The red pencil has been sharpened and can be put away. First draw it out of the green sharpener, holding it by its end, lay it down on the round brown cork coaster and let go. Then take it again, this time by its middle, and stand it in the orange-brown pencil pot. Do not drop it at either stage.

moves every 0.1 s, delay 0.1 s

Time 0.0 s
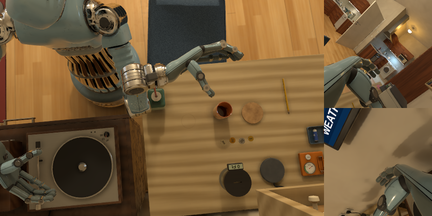C582 R424677228599501516514538409108t516523626i525655627m507655627r489656622l472656603e332721276 L547669296580506440440497420108t516477626i525345627m506345627r489344622l472344603e481742287

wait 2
Lr500512503l500503502
Lr499548501l502530515
Li501500500r500578477l507571508
Lr502572450l509585471
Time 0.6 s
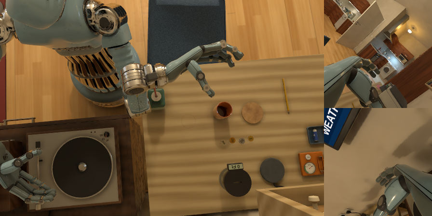C582 R424677228599501516514538409108t516523626i525655627m507655627r489656622l472656603e332721276 L547669296580506440440497420108t516477626i525345627m506345627r488381625l473366615e481742287

Lr502538454l504555448
Ll501519460
Lr501501496l500501481
Lr500501497l501501493
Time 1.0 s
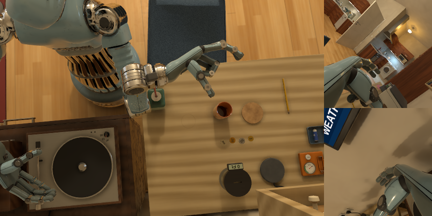C582 R424677228599501516514538409108t516523626i525655627m507655627r489656622l472656603e332721276 L547669296580506440440497420108t516477627i526345627m506345627r490436574l479439569e481742287

Ll501500496
Ll501500498
L498497500r500500499l501500499
L493488497499502498500
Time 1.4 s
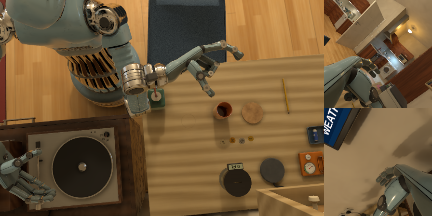C582 R424677228599501516514538409108t516523626i525655627m507655627r489656622l472656603e332721276 L546669296580506440440497420108t516477626i526345627m506345627r490437572l479439563e481742287

L483472492497504496500e500480490
L472455490494506493500e501466485
L461440493493507490500e500454482
L452432498492507488500e499445483
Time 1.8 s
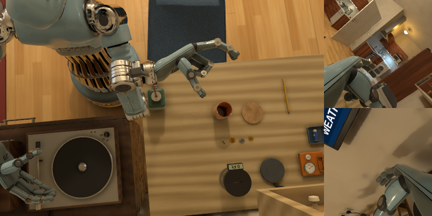C582 R425677227599501516514538409108t516523626i525655627m507655627r489656622l472656603e332722276 L537654292576496435435497424108t516477626i526345627m506345627r490437572l479439563e481733283

L446429507492505487500e498439487
L444433516492503487500e498438492
L447441523492502488500e498443496
R500500501 L455453524493501489500e498450501
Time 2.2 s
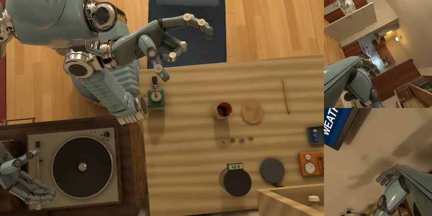C582 R424677228599501516514538409108t516523626i525655627m507655627r489656622l472656603e332722276 L514624296569475433430500428108t516477626i526345627m506345627r490437572l479439563e480707277

L465466522494500491500e500462503
L477478516496499494500e500475503
L489490508e499487502
R500499500 Le500496501
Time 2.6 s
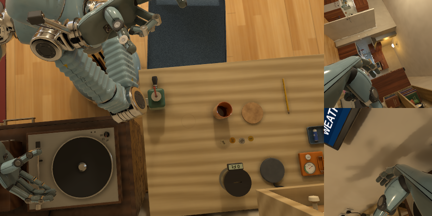C582 R424677228599501516514538409108t516523626i525655627m507655627r489656622l472656603e332722276 L500611304567463435431502428108t516477626i526345627m506345627r490437572l479439563e479690277

L500499501
hold
hold
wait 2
L500500501500499499500
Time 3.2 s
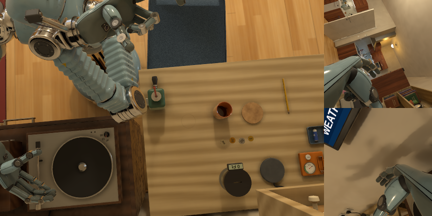C582 R424677228599501516514538409108t516523626i525655627m507655627r489656622l472656603e332721276 L500610304567463435431502428108t516477626i526345627m506345627r490437572l479439563e479689278

L498500504499497499500
L497501506498493498500e512502503
L495501509497490496500e519503505
L493501510496486494500e523504507
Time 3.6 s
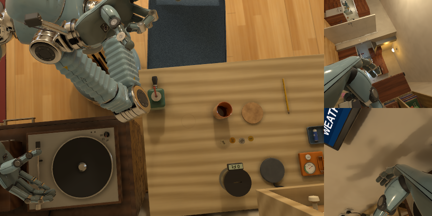C582 R424677228599501516514538409108t516523626i525655627m507655627r489656622l472656603e332721276 L499610307570460441437503423108t516477626i526345627m506345627r490437572l479439563e481689278

L489502511496483492500e528504510
L484504510495480490500e533503514
L481507509495478488500e537506517
L478510505495476484500e540506522
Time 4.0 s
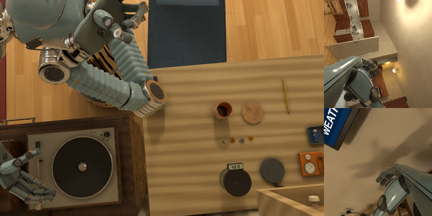C582 R424677228599501516514538409108t516523626i525655627m507655627r489656622l472656603e332721276 L495611311577449461456503410108t516477626i526345627m506345627r490437572l479439563e493691282

L474513500496474481500e542504527
L472518495496473477500e543504532
L472525489498473473500e543503538
L474532481501473470500e542501544
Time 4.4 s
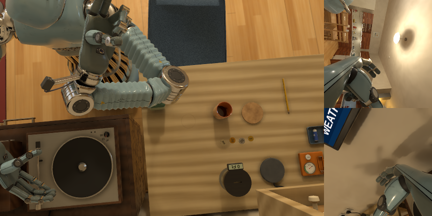C582 R424677228599501516514538409108t516523626i525655627m507655627r489656622l472656603e332721276 L481617313564423497500504400108t516477626i526345627m506345627r490437572l479439563e511693294

L478539475503474468500e538499547
L484548472506475465500e535495553
L492556470511476463500e531490557
L502562472514477463500e524489558
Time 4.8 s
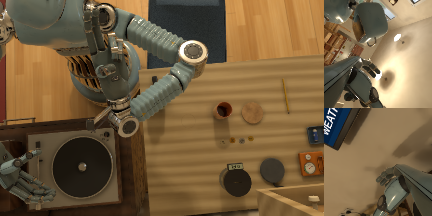C582 R424677227599501516514538409108t516523626i525655627m507655627r489656622l472656603e332722276 L470636302517402507540500408108t516477626i526345627m506345627r490437572l479439563e528693314

L513566477518479464500e517486558
L522569484522480465500e511483559
L530570494524482467500e505481558
L535568504526484470500
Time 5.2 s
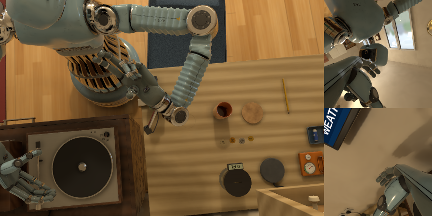C582 R424677228599501516514538409108t516523626i525655627m507655627r489656622l472656603e332721276 L475666291466409475566496425108t516477626i526345627m506345627r490437572l479439563e536687340

L539563514527485473500
L539556523528485476500e489477547
L538549530528486480500e486479543
L535541535526488484500e484481536
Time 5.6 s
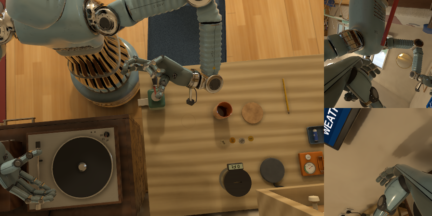C582 R424677228599501516514538409108t516523626i525655627m507655627r489656622l472656603e332721276 L491695297448447433581497441108t516477626i526345627m506345627r490437572l479439563e533677363

L530534537524489486500e483481530
L524527537521490489500e483482526
L519520534518492492500e485485520
L514515528515493494500e487489515
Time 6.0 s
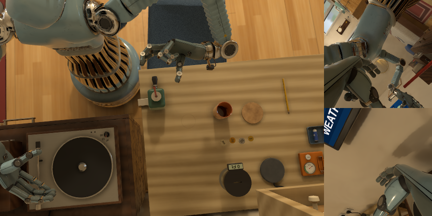C582 R424677228599501516514538409108t516523626i525655627m507655627r489656622l472656603e332721276 L504711313456484412589499455108t516477626i526345627m506345627r490437572l479439563e526668377

L510510522511495495500e489491511
L505505515507497497500e493495507
L502502507
hold
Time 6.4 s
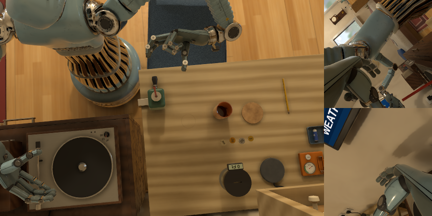C582 R424677228599501516514538409108t516523626i525655627m507655627r489656622l472656603e332722276 L509716321462500408592500462108t516477626i526345627m506345627r490437572l479439563e521664382

L500500499
hold
hold
L499500494500504499500t500493501i500511500m500511500
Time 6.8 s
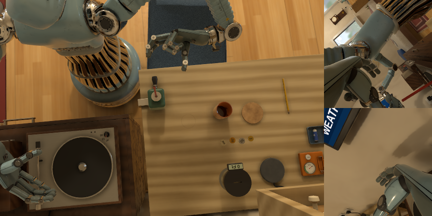C582 R424677228599502516514538409108t516523626i525655627m507655627r489656622l472656603e332722276 L509716321461500408592500461108t516477626i526345627m506345627r490437572l479439563e521664382

L498501488500508499500t500491502i500512500m500512500
L497502481499511499500t500489500i500512500m500512500
L497502478498514499500t500489500i500512500m500512500
L496503476499515499500t500489500i500512500m500512500
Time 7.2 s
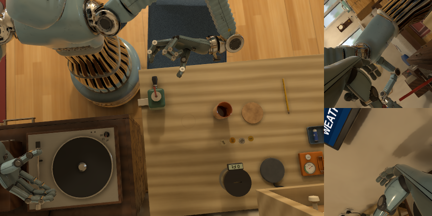C582 R424677228599502516514538409108t516523626i525655627m507655627r489656622l472656603e332721276 L507716315449499414586498449090t516466628i526359627m506359627r490437572l479439563e525667378

L496503476499514499500i500512500m500512500
L496502479498513499500i500512500m500512500
L497501483498511499500t500496499i500512500m500512500
L497501487499508499500t500492500i500512500m500512500
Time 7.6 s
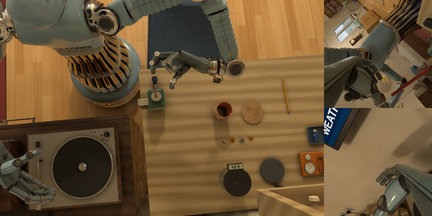C582 R424677228599502516514538409108t516523626i525655627m507655627r489656622l472656603e332721276 L505717307433499425575496434068t516458628i526374627m506373627r490437572l479439563e532675367

L498501491500505500500t500489500i500505500m500510500
L499500495500502500500t500489500i500505500m500505500
Lt500489499i500504500m500503500
Lt500489499
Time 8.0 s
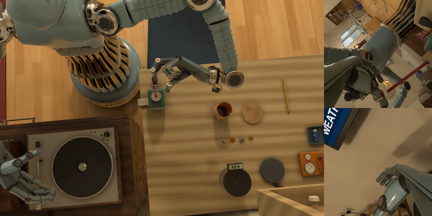C582 R425677228599502516514538409108t516523626i525655627m507655627r489656622l472656603e332721276 L504718303427499432568495427044t516446628i526385627m506386627r490437572l479439563e534678361

Lt500493499i500501500m501500500
Lt500498500i500503499m500503499r500500498l501500499
L499501500t500495499i500503500m500503500r500500499l501500500
L497505497500502500500
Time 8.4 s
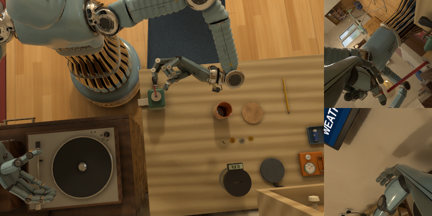C582 R425677228599501516514538409108t516523626i525655627m507655627r489656622l472656603e332721276 L504718303427499431568495427032t516438627i526389627m507389627r491437571l479439562e534678361

L494510494500503500500t500495499i500504500m500504500
L492513492500503500500t500496502i500504500m500504500
L492514493500503500500t500495500i500504500m500504500
L493512494t500495500i500501500m501500500
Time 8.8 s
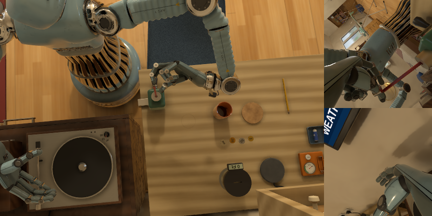C582 R424677228599502516514538409108t516523626i525655627m507655627r489656622l472656603e332722276 L501722300424498435565495425020t516430628i526393627m507393627r491437571l479439562e535681358

L495508495t500498500i500501500m500501500r500500498l501500498
L497504498i500501500m500501500r499500500l501500500
Lr499500500
Lt499502499r500500501
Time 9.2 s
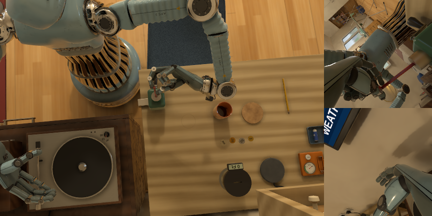C582 R424677228599502516514538409108t516523626i525655627m507655627r489656622l472656603e332721276 L500726298424498435565495424015t517427628i526395627m507395627r490437571l480439562e536683355

Lt500498499i500505500m500505500
hold
Lt500493499i500505500m500505500
Li500505500m500505500
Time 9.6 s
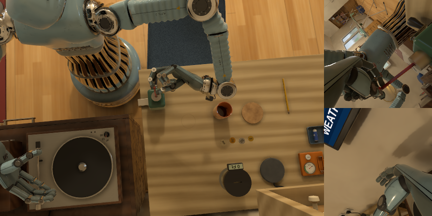C582 R424677228599501516514538409108t516523626i525655627m507655627r489656622l472656603e332721276 L500726299424499435565495424009t516425627i526400627m507399627r491437572l480439562e536683355

Lt500498500i500505500m500505500
Lt500506501i499500500m499500500
Lt500504501i499500500m500499500r500500497l500500498
Lt500502500m500499499r500501496l501500496
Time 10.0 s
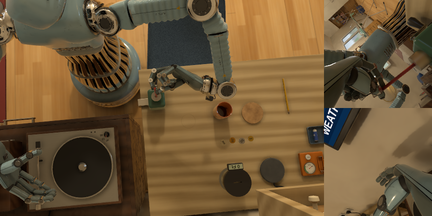C582 R424677228599501516514538409108t516523626i525655627m507655627r489656622l472656603e332721276 L500726299424499435565495424007t516426627i525402627m506402627r491437572l480439562e536683355

Lt500497498i500504499m500504499
Lm500504500r500500496l501500497
Lt500493499i500504500m500504501r500499503l500500504
hold
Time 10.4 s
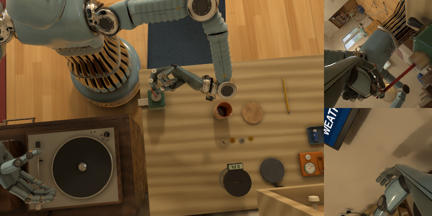C582 R424677228599501516514538409108t516523626i525655627m507655627r489656622l472656603e332721276 L500726299424499435565495424001t516424626i525406627m507405627r491438567l480439558e536683355

Lt500497500
Lt500502500l501500501
Lt500499500
Lt500497499m500501499r499500498l501500498
Lr499500496l501500496
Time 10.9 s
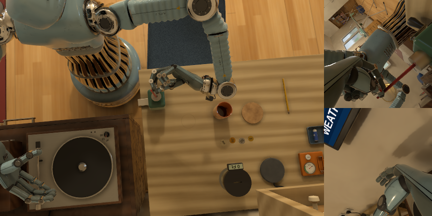C582 R424677228599501516514538409108t516523626i525655627m507655627r489656622l472656603e332721276 L500726299424499435565495424000t516420626i525407627m507406627r491437571l480439562e536683355

Li500501500
Lr500500496l501500497
Lr500500497l500500497
Lr500499497
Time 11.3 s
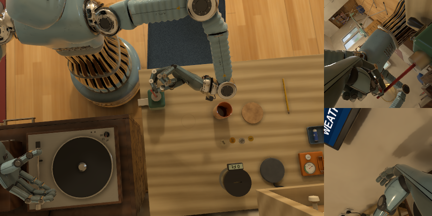C582 R424677228599502516514538409108t516523626i525655627m507655627r489656622l472656603e332721276 L500726299424499435565495424000t516419625i525407627m507407627r491438567l479439559e536683355

Li500500499
Lt500503501i500496500m500496501r500499501l501500502
Lt500507501i501490500m500490500r500500503l501501504
Lt501506500i500488501m500488501l501500505
Lt500507500i500491500m500491500r500500503l501501504
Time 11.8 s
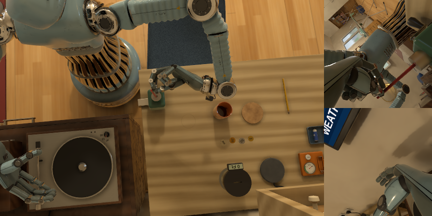C582 R424677228599502516514538409108t516523626i525655627m507655627r489656622l472656603e332721276 L500726299424499435565495424002t516421626i526403627m507402627r491437567l479439559e536683355

Lr500500503l501500502
L499499500501500499500i500499500m500499500l501500501
L496499497502500496500t500501500r499499502
L494498495503500494500t500499500i500501500m500501500
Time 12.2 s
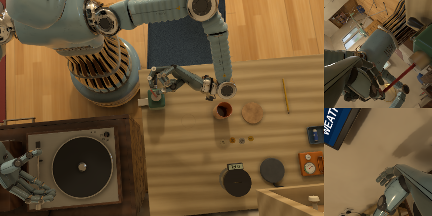C582 R424677228599502516514538409108t516523626i525655627m507655627r489656622l472656603e332721276 L500725298424499435565495424017t516428626i526394627m507394627r491437570l479440562e536683355

L493498495504500494500
L495499496504500495500
L497499498
hold
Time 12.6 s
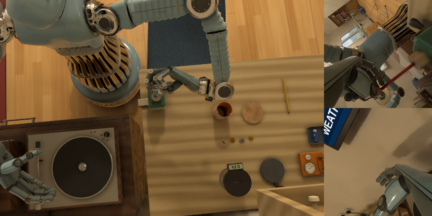C582 R424677228599501516514538409108t516523626i525655627m507655627r489656622l472656603e332721276 L497725296424509436564494424016t516427626i526395627m507394627r490437572l479440563e535682356

hold
Lt500499500i500503500m500502500
L500500500t500494500i500505500m500505500
Li500505500m500505500
Lt500495500i500505500m500505500
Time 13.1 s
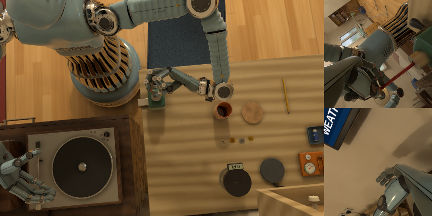C582 R424677228599501516514538409108t516523626i525655627m507655627r489656622l472656603e332721276 L497725296424510436564494424012t516425626i526397627m507397627r490437572l479440563e535681356

Lt500502500i500505500m500505500
Lt500507501i499500500m500505500
Lt500495499i499500500m500500499r500500499l501500499
Lt500492498i500500499r500500496l501500497
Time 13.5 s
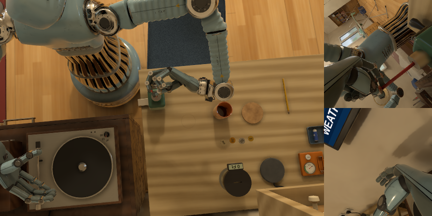C582 R424677228599501516514538409108t516523626i525655627m507655627r489656622l472656603e332721276 L497725296424510436564494424006t516425627i526402627m507403628r490437572l479440563e535682356

Ll501500496
Lm500501500r500500496
Lr500500496l501500497
Li499502500l501500497
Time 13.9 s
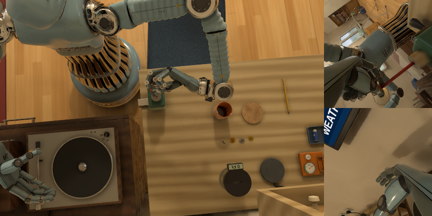C582 R424677228599501516514538409108t516523626i525655627m507655627r489656622l472656603e332721276 L497725296424510436564494424004t516421626i526400627m507400627r491437567l479439559e535682356

Lt501497499r499499497l500499497
hold
L499494500
L498486500
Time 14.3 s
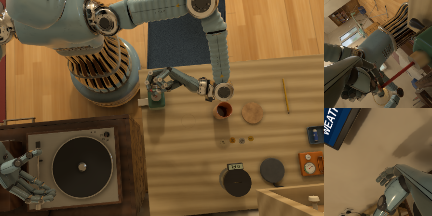C582 R424677228599501516514538409108t516523626i525655627m507655627r489656622l472656603e332721276 L497725296424510436564494424004t516421626i525400627m507400627r490437564l479438556e535682356

L497475500
L497466500500499500500
L505470500503493502500
L516482499507486506500
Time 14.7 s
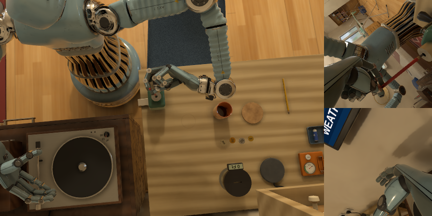C582 R424677228599501516514538409108t516523626i525655627m507655627r489656622l472656603e332722276 L496716296425510435565494424004t516421626i525400627m507400627r490437564l479438555e534679359

L525492498509481508500
L529499497510478509500
L529501497511477509500
L528502497511477509500
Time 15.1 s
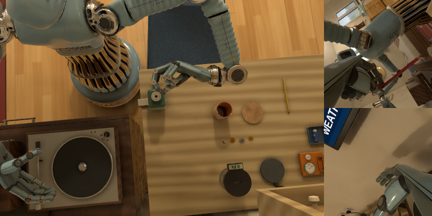C582 R425677228599501516514538409108t516523626i525655627m507655627r489656622l472656603e332722276 L506711294443513419582510444004t516421626i525400627m507400627r490437564l479438555e532675365

L528502497511478508500
L528501496511478508500
L528501496511478508500
L528501496511478508500e493493513
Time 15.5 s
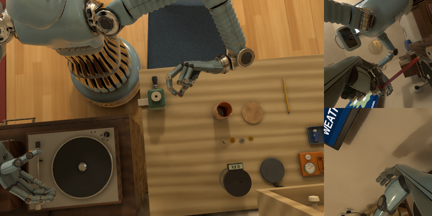C582 R424677228599501516514538409108t516523626i525655627m507655627r489656622l472656603e332722276 L520712292470522407593529477004t516421626i525400627m507400627r490437564l479438555e530672369

L528501495511477508500
L528500495510477508500
L529501495511478509500
L530502494511478509500
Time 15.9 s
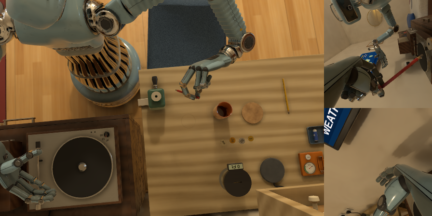C582 R424677228599501516514538409108t516523626i525655627m507655627r489656622l472656603e332721276 L534713289498536407590541514004t516421626i525400627m507400627r490437564l479438555e526668374

L532505493511478509500
L534508493511479510500
L538511492511479512500
L541514491511479512500
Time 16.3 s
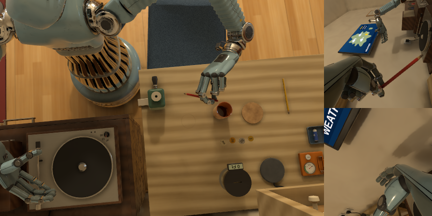C582 R424677228599501516514538409108t516523626i525655627m507655627r489656622l472656603e332721276 L549716287520553417573548549004t516421626i525400627m507400627r490437564l479438555e524665376

L544517490511480513500
L547519490511481514500
L550522489510482515500
L551525488510482516500
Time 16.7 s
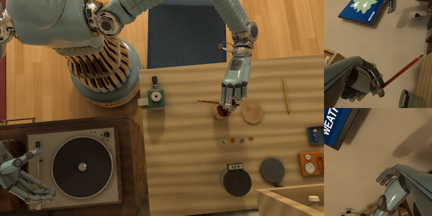C582 R424677228599502516514538409108t516523626i525655627m507655627r489656622l472656603e332721276 L569724284529571436544550575004t516421626i525400627m507400627r490437564l479438555e526667372

L553527488510482516500
L553527489509482516500
L552529489510482516500
L550532489511483515500t500498500i500503499m500503499
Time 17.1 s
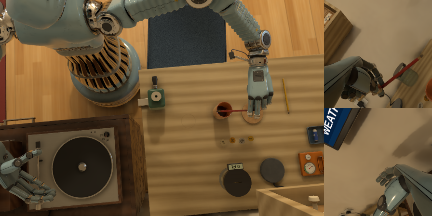C582 R424677228599502516514538409108t516523626i525655627m507655627r489656622l472656603e332721276 L592736280523586454511545589004t516421626i525400627m507400627r490437564l479438555e533677362

L540536491513486512500
L528541494515489509500
L516541496516493506500
L506539497515496503500
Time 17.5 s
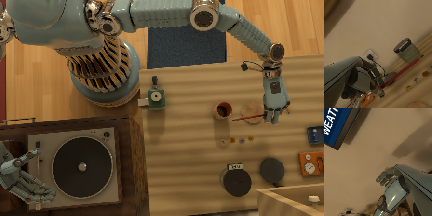C582 R425677228599502516514538409108t516523626i525655627m507655627r489656622l472656603e332721276 L609753278512596476485526595004t516421627i526401627m507401627r490437564l479438555e538692352

L502534498513498501500
L500528499511499501500
L500521500509499501500
L500515500506499501500
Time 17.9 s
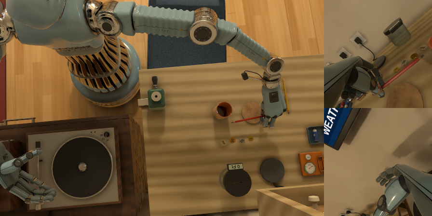C582 R424677228599502516514538409108t516523626i525655627m507655627r489656622l472656603e332721276 L610768278508600496481505598004t516421627i526401627m507401627r490437564l479438555e539701344

L500508500503499500500
hold
hold
hold
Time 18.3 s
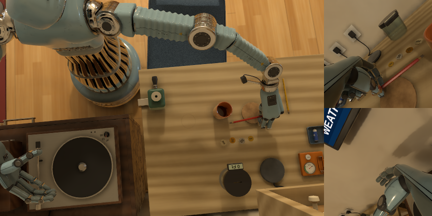C582 R425677228599502516514538409108t516523626i525655627m507655627r489656622l472656603e332721276 L610772278507600502479500598004t516421627i526401627m507401627r490437564l479438555e538704342

L500500500
L500501501
L500502502501501500500
L500503502501502499500
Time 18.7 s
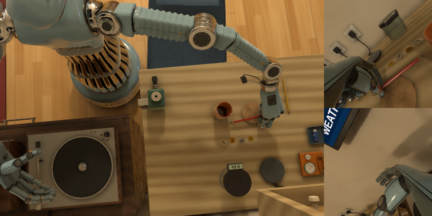C582 R424677228599502516514538409108t516523626i525655627m507655627r489656622l472656603e332721276 L611773278507600502480499598004t516421627i526401627m507401627r490437564l479438555e538704342

L499505501
L499505500
L500504500
L500504500
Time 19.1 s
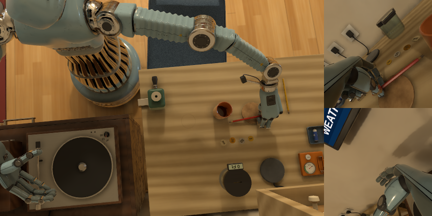C582 R425677228599502516514538409108t516523626i525655627m507655627r489656622l472656603e332721276 L611775279508600503481499598004t516421627i526401627m507401627r490437564l479438555e538706341

L500505501
L499506501t500498499i500501500m500501499
L500500500t500499500i500501500m500501500
Lt500502500i500498500m500498500l500501500
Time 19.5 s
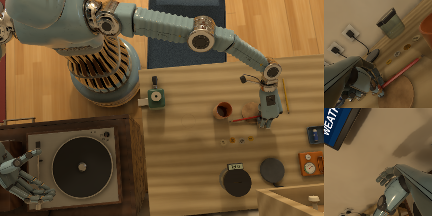C582 R424677228599501516514538409108t516523626i525655627m507655627r489656622l472656603e332721276 L611775279508600502481499598004t516421626i526401627m507401627r490437564l479438555e538707341

Lt500504500i500496500m500496500l500501500
Lt500505500i500494500m500494500r500500501l500500501
Lt501501499i500494500m500496500r500500503l501501503
Lt501498499i500495501r500499504l502501504
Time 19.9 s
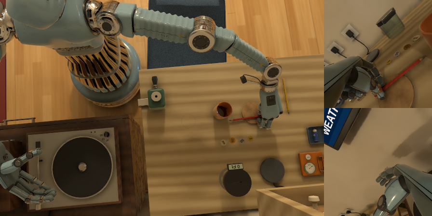C582 R424677228599501516514538409108t516523626i525655627m507655627r489656622l472656603e332721276 L611775279508600503481499598013t516427627i526397626m507396627r490437564l478439556e538707341

L499498500t500501500i500496501r500499504l502501504
L499490500t500500499r500500503l501500502
L497483500500500501500t500503500i500499501r500500503l501500502
L486481499500501502500i500502500l501499502
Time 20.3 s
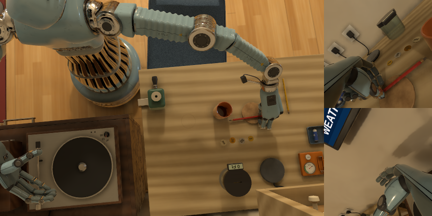C582 R425677228599502516514538409108t516523626i525655627m507655627r489656622l472656603e332722276 L611772279508600503481499598015t516425626i526393627m507395627r491437569l479440561e538705342

L474485497501502503500r500500502
L467491496501503504500
L466496496500503504500i500501500
L470501496500502504500
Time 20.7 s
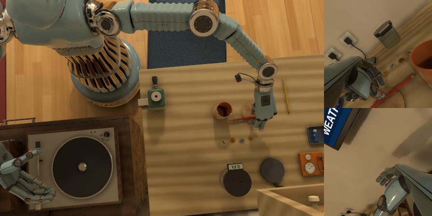C582 R424677228599501516514538409108t516523626i525655627m507655627r489656622l472656603e332721276 L599767277504600504484497599015t517427626i526395627m507395627r491437571l479439563e538692348

L476504498500502504500
L486508499
L494510500
L497507500
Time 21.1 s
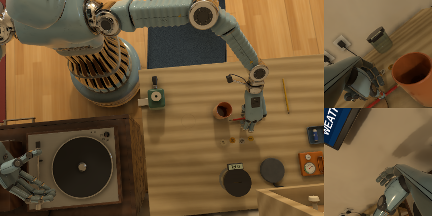C582 R424677228599501516514538409108t516523626i525655627m507655627r489656622l472656603e332722276 L590770276500600504486496599015t517427626i526395627m507395627r491437571l479439563e537688352

hold
hold
hold
L502503499502500501500
L503506499503500501500
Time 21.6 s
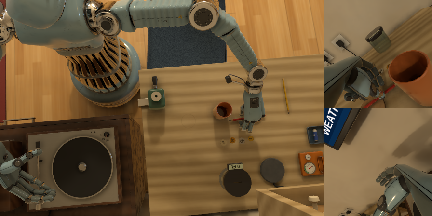C582 R425677228599502516514538409108t516523626i525655627m507655627r489656622l472656603e332721276 L590771276500600504486496599015t517427626i526395627m507395627r491437571l479439563e537688352

L502508499
L501508500501500500500
L500507500
L501505500
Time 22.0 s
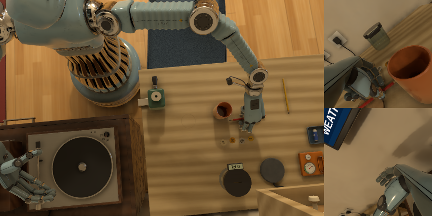C582 R424677228599502516514538409108t516523626i525655627m507655627r489656622l472656603e332721276 L591774276499600507487493599015t517427626i526395627m507395627r491437571l479439563e538691349

L500503500
hold
hold
Lt500496500i500505500m500505500
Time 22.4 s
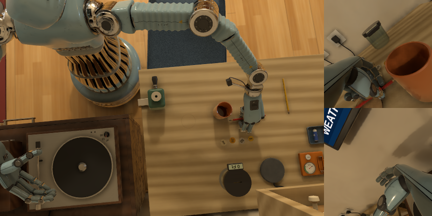C582 R424677228599502516514538409108t516523626i525655627m507655627r489656622l472656603e332721276 L591776276499600507487493599015t517427626i526395627m507395627r491437571l479439563e538692349

Lt500494500
Li500505500m500505500
Lt500501500i500505500m500505500
Lt500507501i500501500m500505500
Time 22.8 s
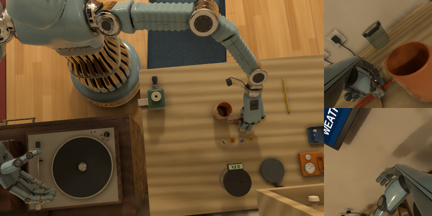C582 R424677228599502516514538409108t516523626i525655627m507655627r489656622l472656603e332721276 L591776276499600507487493599005t517422627i526400627m507400627r491437571l479439563e538692349

Lt500496499m499500500r500500499l501500499
Lt500493498i499500499r500500496l501500497
Lt500492498
Lm500501499r500500496l501500497
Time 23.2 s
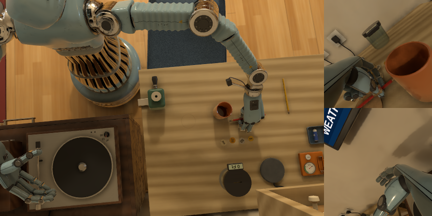C582 R424677228599502516514538409108t516523626i525655627m507655627r489656622l472656603e332721276 L591776276499600507487493599004t516422626i525401627m506401627r491437569l480439561e538692349

Li500502500r499500496l500500497
Ll500500497
L500498501r499500497l500500497
L500492501500499501500
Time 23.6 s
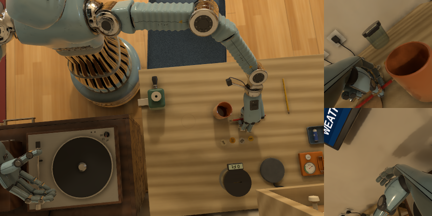C582 R424677228599502516514538409108t516523626i525655627m507655627r489656622l472656603e332721276 L591776276499600507487493599004t516421626i526400627m507401627r490437565l479439557e538692349

L500483500499499502500
L500472500498498505500
L500464501497497509500
L498460503495495515500
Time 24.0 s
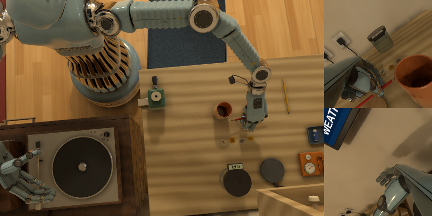C582 R424677228599501516514538409108t516523626i525655627m507655627r489656622l472656603e332721276 L591767276493600505484494599004t516421626i526400628m507401627r490437563l479439555e538690351

L497458503493494520500
L497457504492493523500
L497458504492492524500
L496461504492492524500
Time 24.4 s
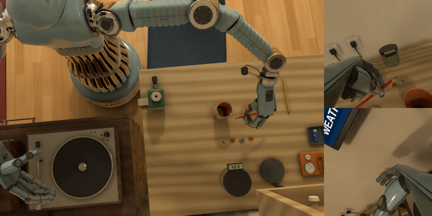C582 R425677228599501516514538409108t516523626i525655627m507655627r489656622l472656603e332721276 L588749277464593493476498597004t516421626i526400628m507401627r490437563l479439555e537687352

L495466504492493524500
L493472504492493524500
L492478505492492524500
L491484505491492523500
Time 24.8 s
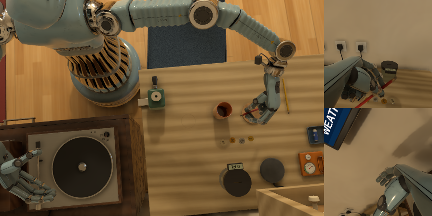C582 R425677228599502516514538409108t516523626i525655627m507655627r489656622l472656603e332722276 L585734278436573477465499594004t516421626i526400628m507401627r490437563l479439555e537688352

L491489506492492523500
L490492505492493524500
L490493505492493523500
L490494505493493521500
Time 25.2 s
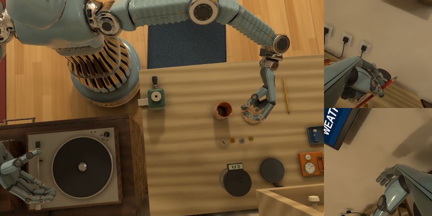C582 R424677228599501516514538409108t516523626i525655627m507655627r489656622l472656603e332721276 L580728279419543461455497589004t516421626i526400628m507401627r490437563l479439555e537685356

L490494505494494519500
L492496504494495517500
L493498503495496515500
L494503503496496512500
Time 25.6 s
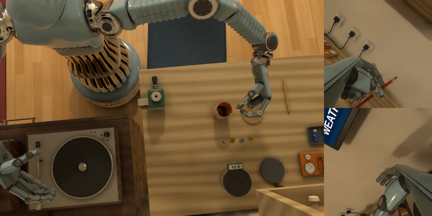C582 R424677228599501516514538409108t516523626i525655627m507655627r489656622l472656603e332721276 L576724280415515450449492585004t516421626i526400628m507401627r490437563l479439555e536683359

L495506502497497510500
L497510501498498507500
L498511500499499505500
L499507501
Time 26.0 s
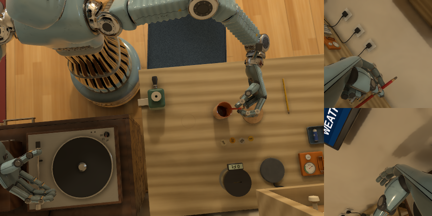C582 R425677228599502516514538409108t516523626i525655627m507655627r489656622l472656603e332721276 L574727281416502446446488584004t516421626i526400628m507401627r490437563l479439555e536683359

hold
hold
hold
L500508501499500500500
L500516503
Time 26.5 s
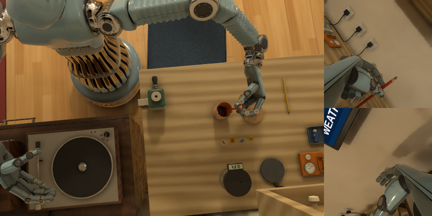C582 R424677228599502516514538409108t516523626i525655627m507655627r489656622l472656603e332721276 L574728281416501446447487584004t516421626i526400628m507401627r490437563l479439555e536684358

L500524504
L499528503
L498530503
L498529503e502518488
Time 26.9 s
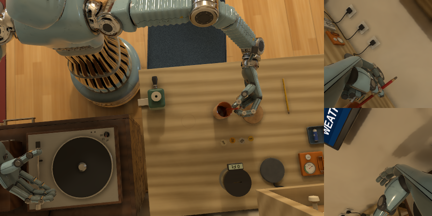C582 R424677228599502516514538409108t516523626i525655627m507655627r489656622l472656603e332721276 L574738282416500446447488584004t516421626i526400628m507401627r490437563l479439555e538690355

L498524503
L497519501
L498515502
L499509501
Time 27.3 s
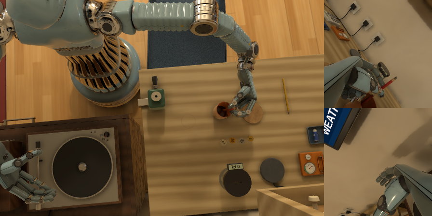C582 R424677228599502516514538409108t516523626i525655627m507655627r489656622l472656603e332721276 L574749283416500446447488584004t516421626i526400628m507401627r490437563l479439555e539698351

L500504501
L500501501
hold
hold
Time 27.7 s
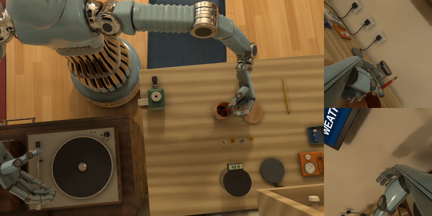C582 R424677228599502516514538409108t516523626i525655627m507655627r489656622l472656603e332721276 L574751284416500446447488584004t516421626i526400628m507401627r490437563l479439555e539700350

Lt500498499
Lt500499500i500501500m500501500
Lt500501500i500499500m500499500l500499500
Lt500503500i500496500m500496500l500499500
Lt500505500i500494500m500494500l500501500
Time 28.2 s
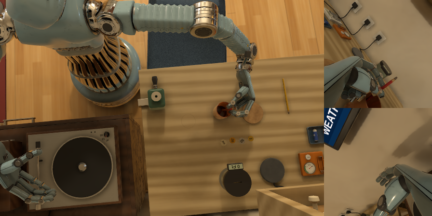C582 R424677228599502516514538409108t516523626i525655627m507655627r489656622l472656603e332721276 L573751284416500446447488584006t516422627i526400628m507400627r490437563l478438555e539700350

Lt500508502i500491500m500490500r500500503l501500502
Lt501506500m500493500l501500502
Lt500506500l501500502
Lt500502499r500500503l501500502
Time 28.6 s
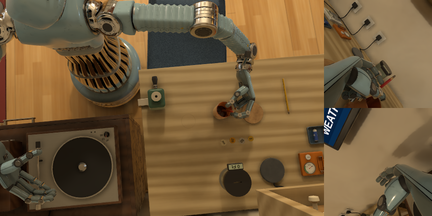C582 R424677228599502516514538409108t516523626i525655627m507655627r489656622l472656603e332721276 L573751284416500446447488584022t516429627i526391628m507390627r490437566l478438557e539700350

Lt499505501l501500502
Lt500500498r500500503l501500502
Lr500500503l501500502
L500498500t501503499i500495500m500495500
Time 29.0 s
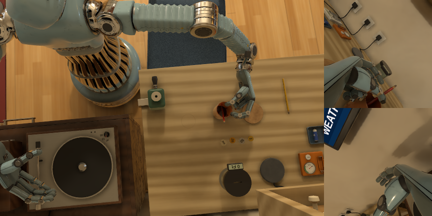C582 R424677228599502516514538409108t516523626i525655627m507655627r489656622l472656603e332721276 L574751284416500446447488584027t516434627i526390628m507390627r490437569l479438560e539700350

L501493501l501500501
L502486502t500504501i500495500m500495500l501500501
L504477503t500504501i500496500m500497500
L507470505t500506501i500495500m500495500l501501501
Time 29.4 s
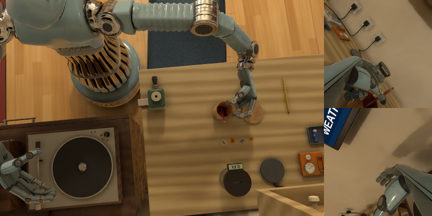C582 R425677228599501516514538409108t516523626i525655627m507655627r489656622l472656603e332721276 L574747284416500446447488584036t516437627i526385628m507384627r490437571l479439562e539698351

L513465509t500506500i500495500m500495500
L519463513t500506500i500494500m500494500
L522467515t500505500i500495500m500495500
L522472515t500505500i500495500m500494500r500499500
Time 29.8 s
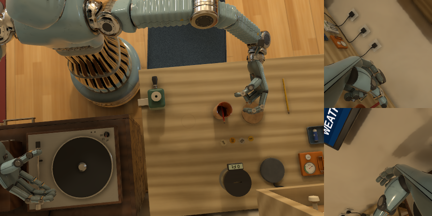C582 R424677228599501516514538409108t516523626i525655627m507655627r489656622l472656603e332721276 L581732289416500446447488584050t516444628i526378628m507378627r490437571l479439562e538692355

L520477513t500505500i500496500
L517480511t500505500i500495500m500496500
L514484509m500497500
L510488507
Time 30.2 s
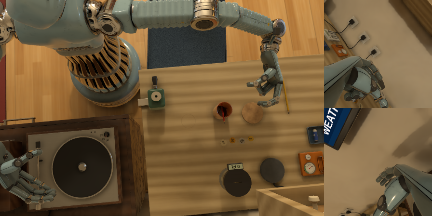C582 R424677228599502516514538409108t516523626i525655627m507655627r489656622l472656603e332721276 L589723294416501446447488584061t516450628i526372628m507372627r491437572l479439562e539695355

L505493504
hold
hold
hold
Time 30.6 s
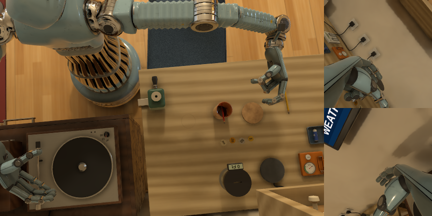C582 R424677228599502516514538409108t516523626i525655627m507655627r489656622l472656603e332721276 L591720295416500446447488584063t516451628i526371628m507371627r491437572l479439562e539698354

hold
hold
hold
hold
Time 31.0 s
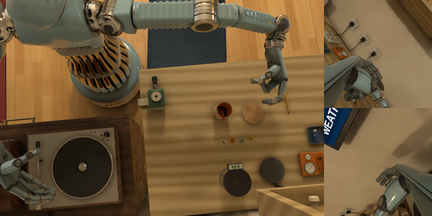C582 R424677228599502516514538409108t516523626i525655627m507655627r489656622l472656603e332721276 L591720295416500446447488584063t516451628i526371628m507371627r491437572l479439562e539698354

hold
hold
hold
hold
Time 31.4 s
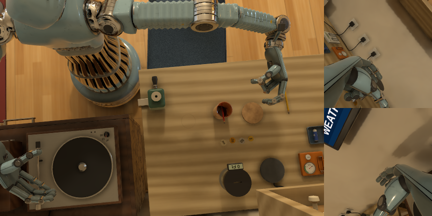C582 R424677228599502516514538409108t516523626i525655627m507655627r489656622l472656603e332721276 L591720295416500446447488584063t516451628i526371628m507371627r491437572l479439562e539698354

done
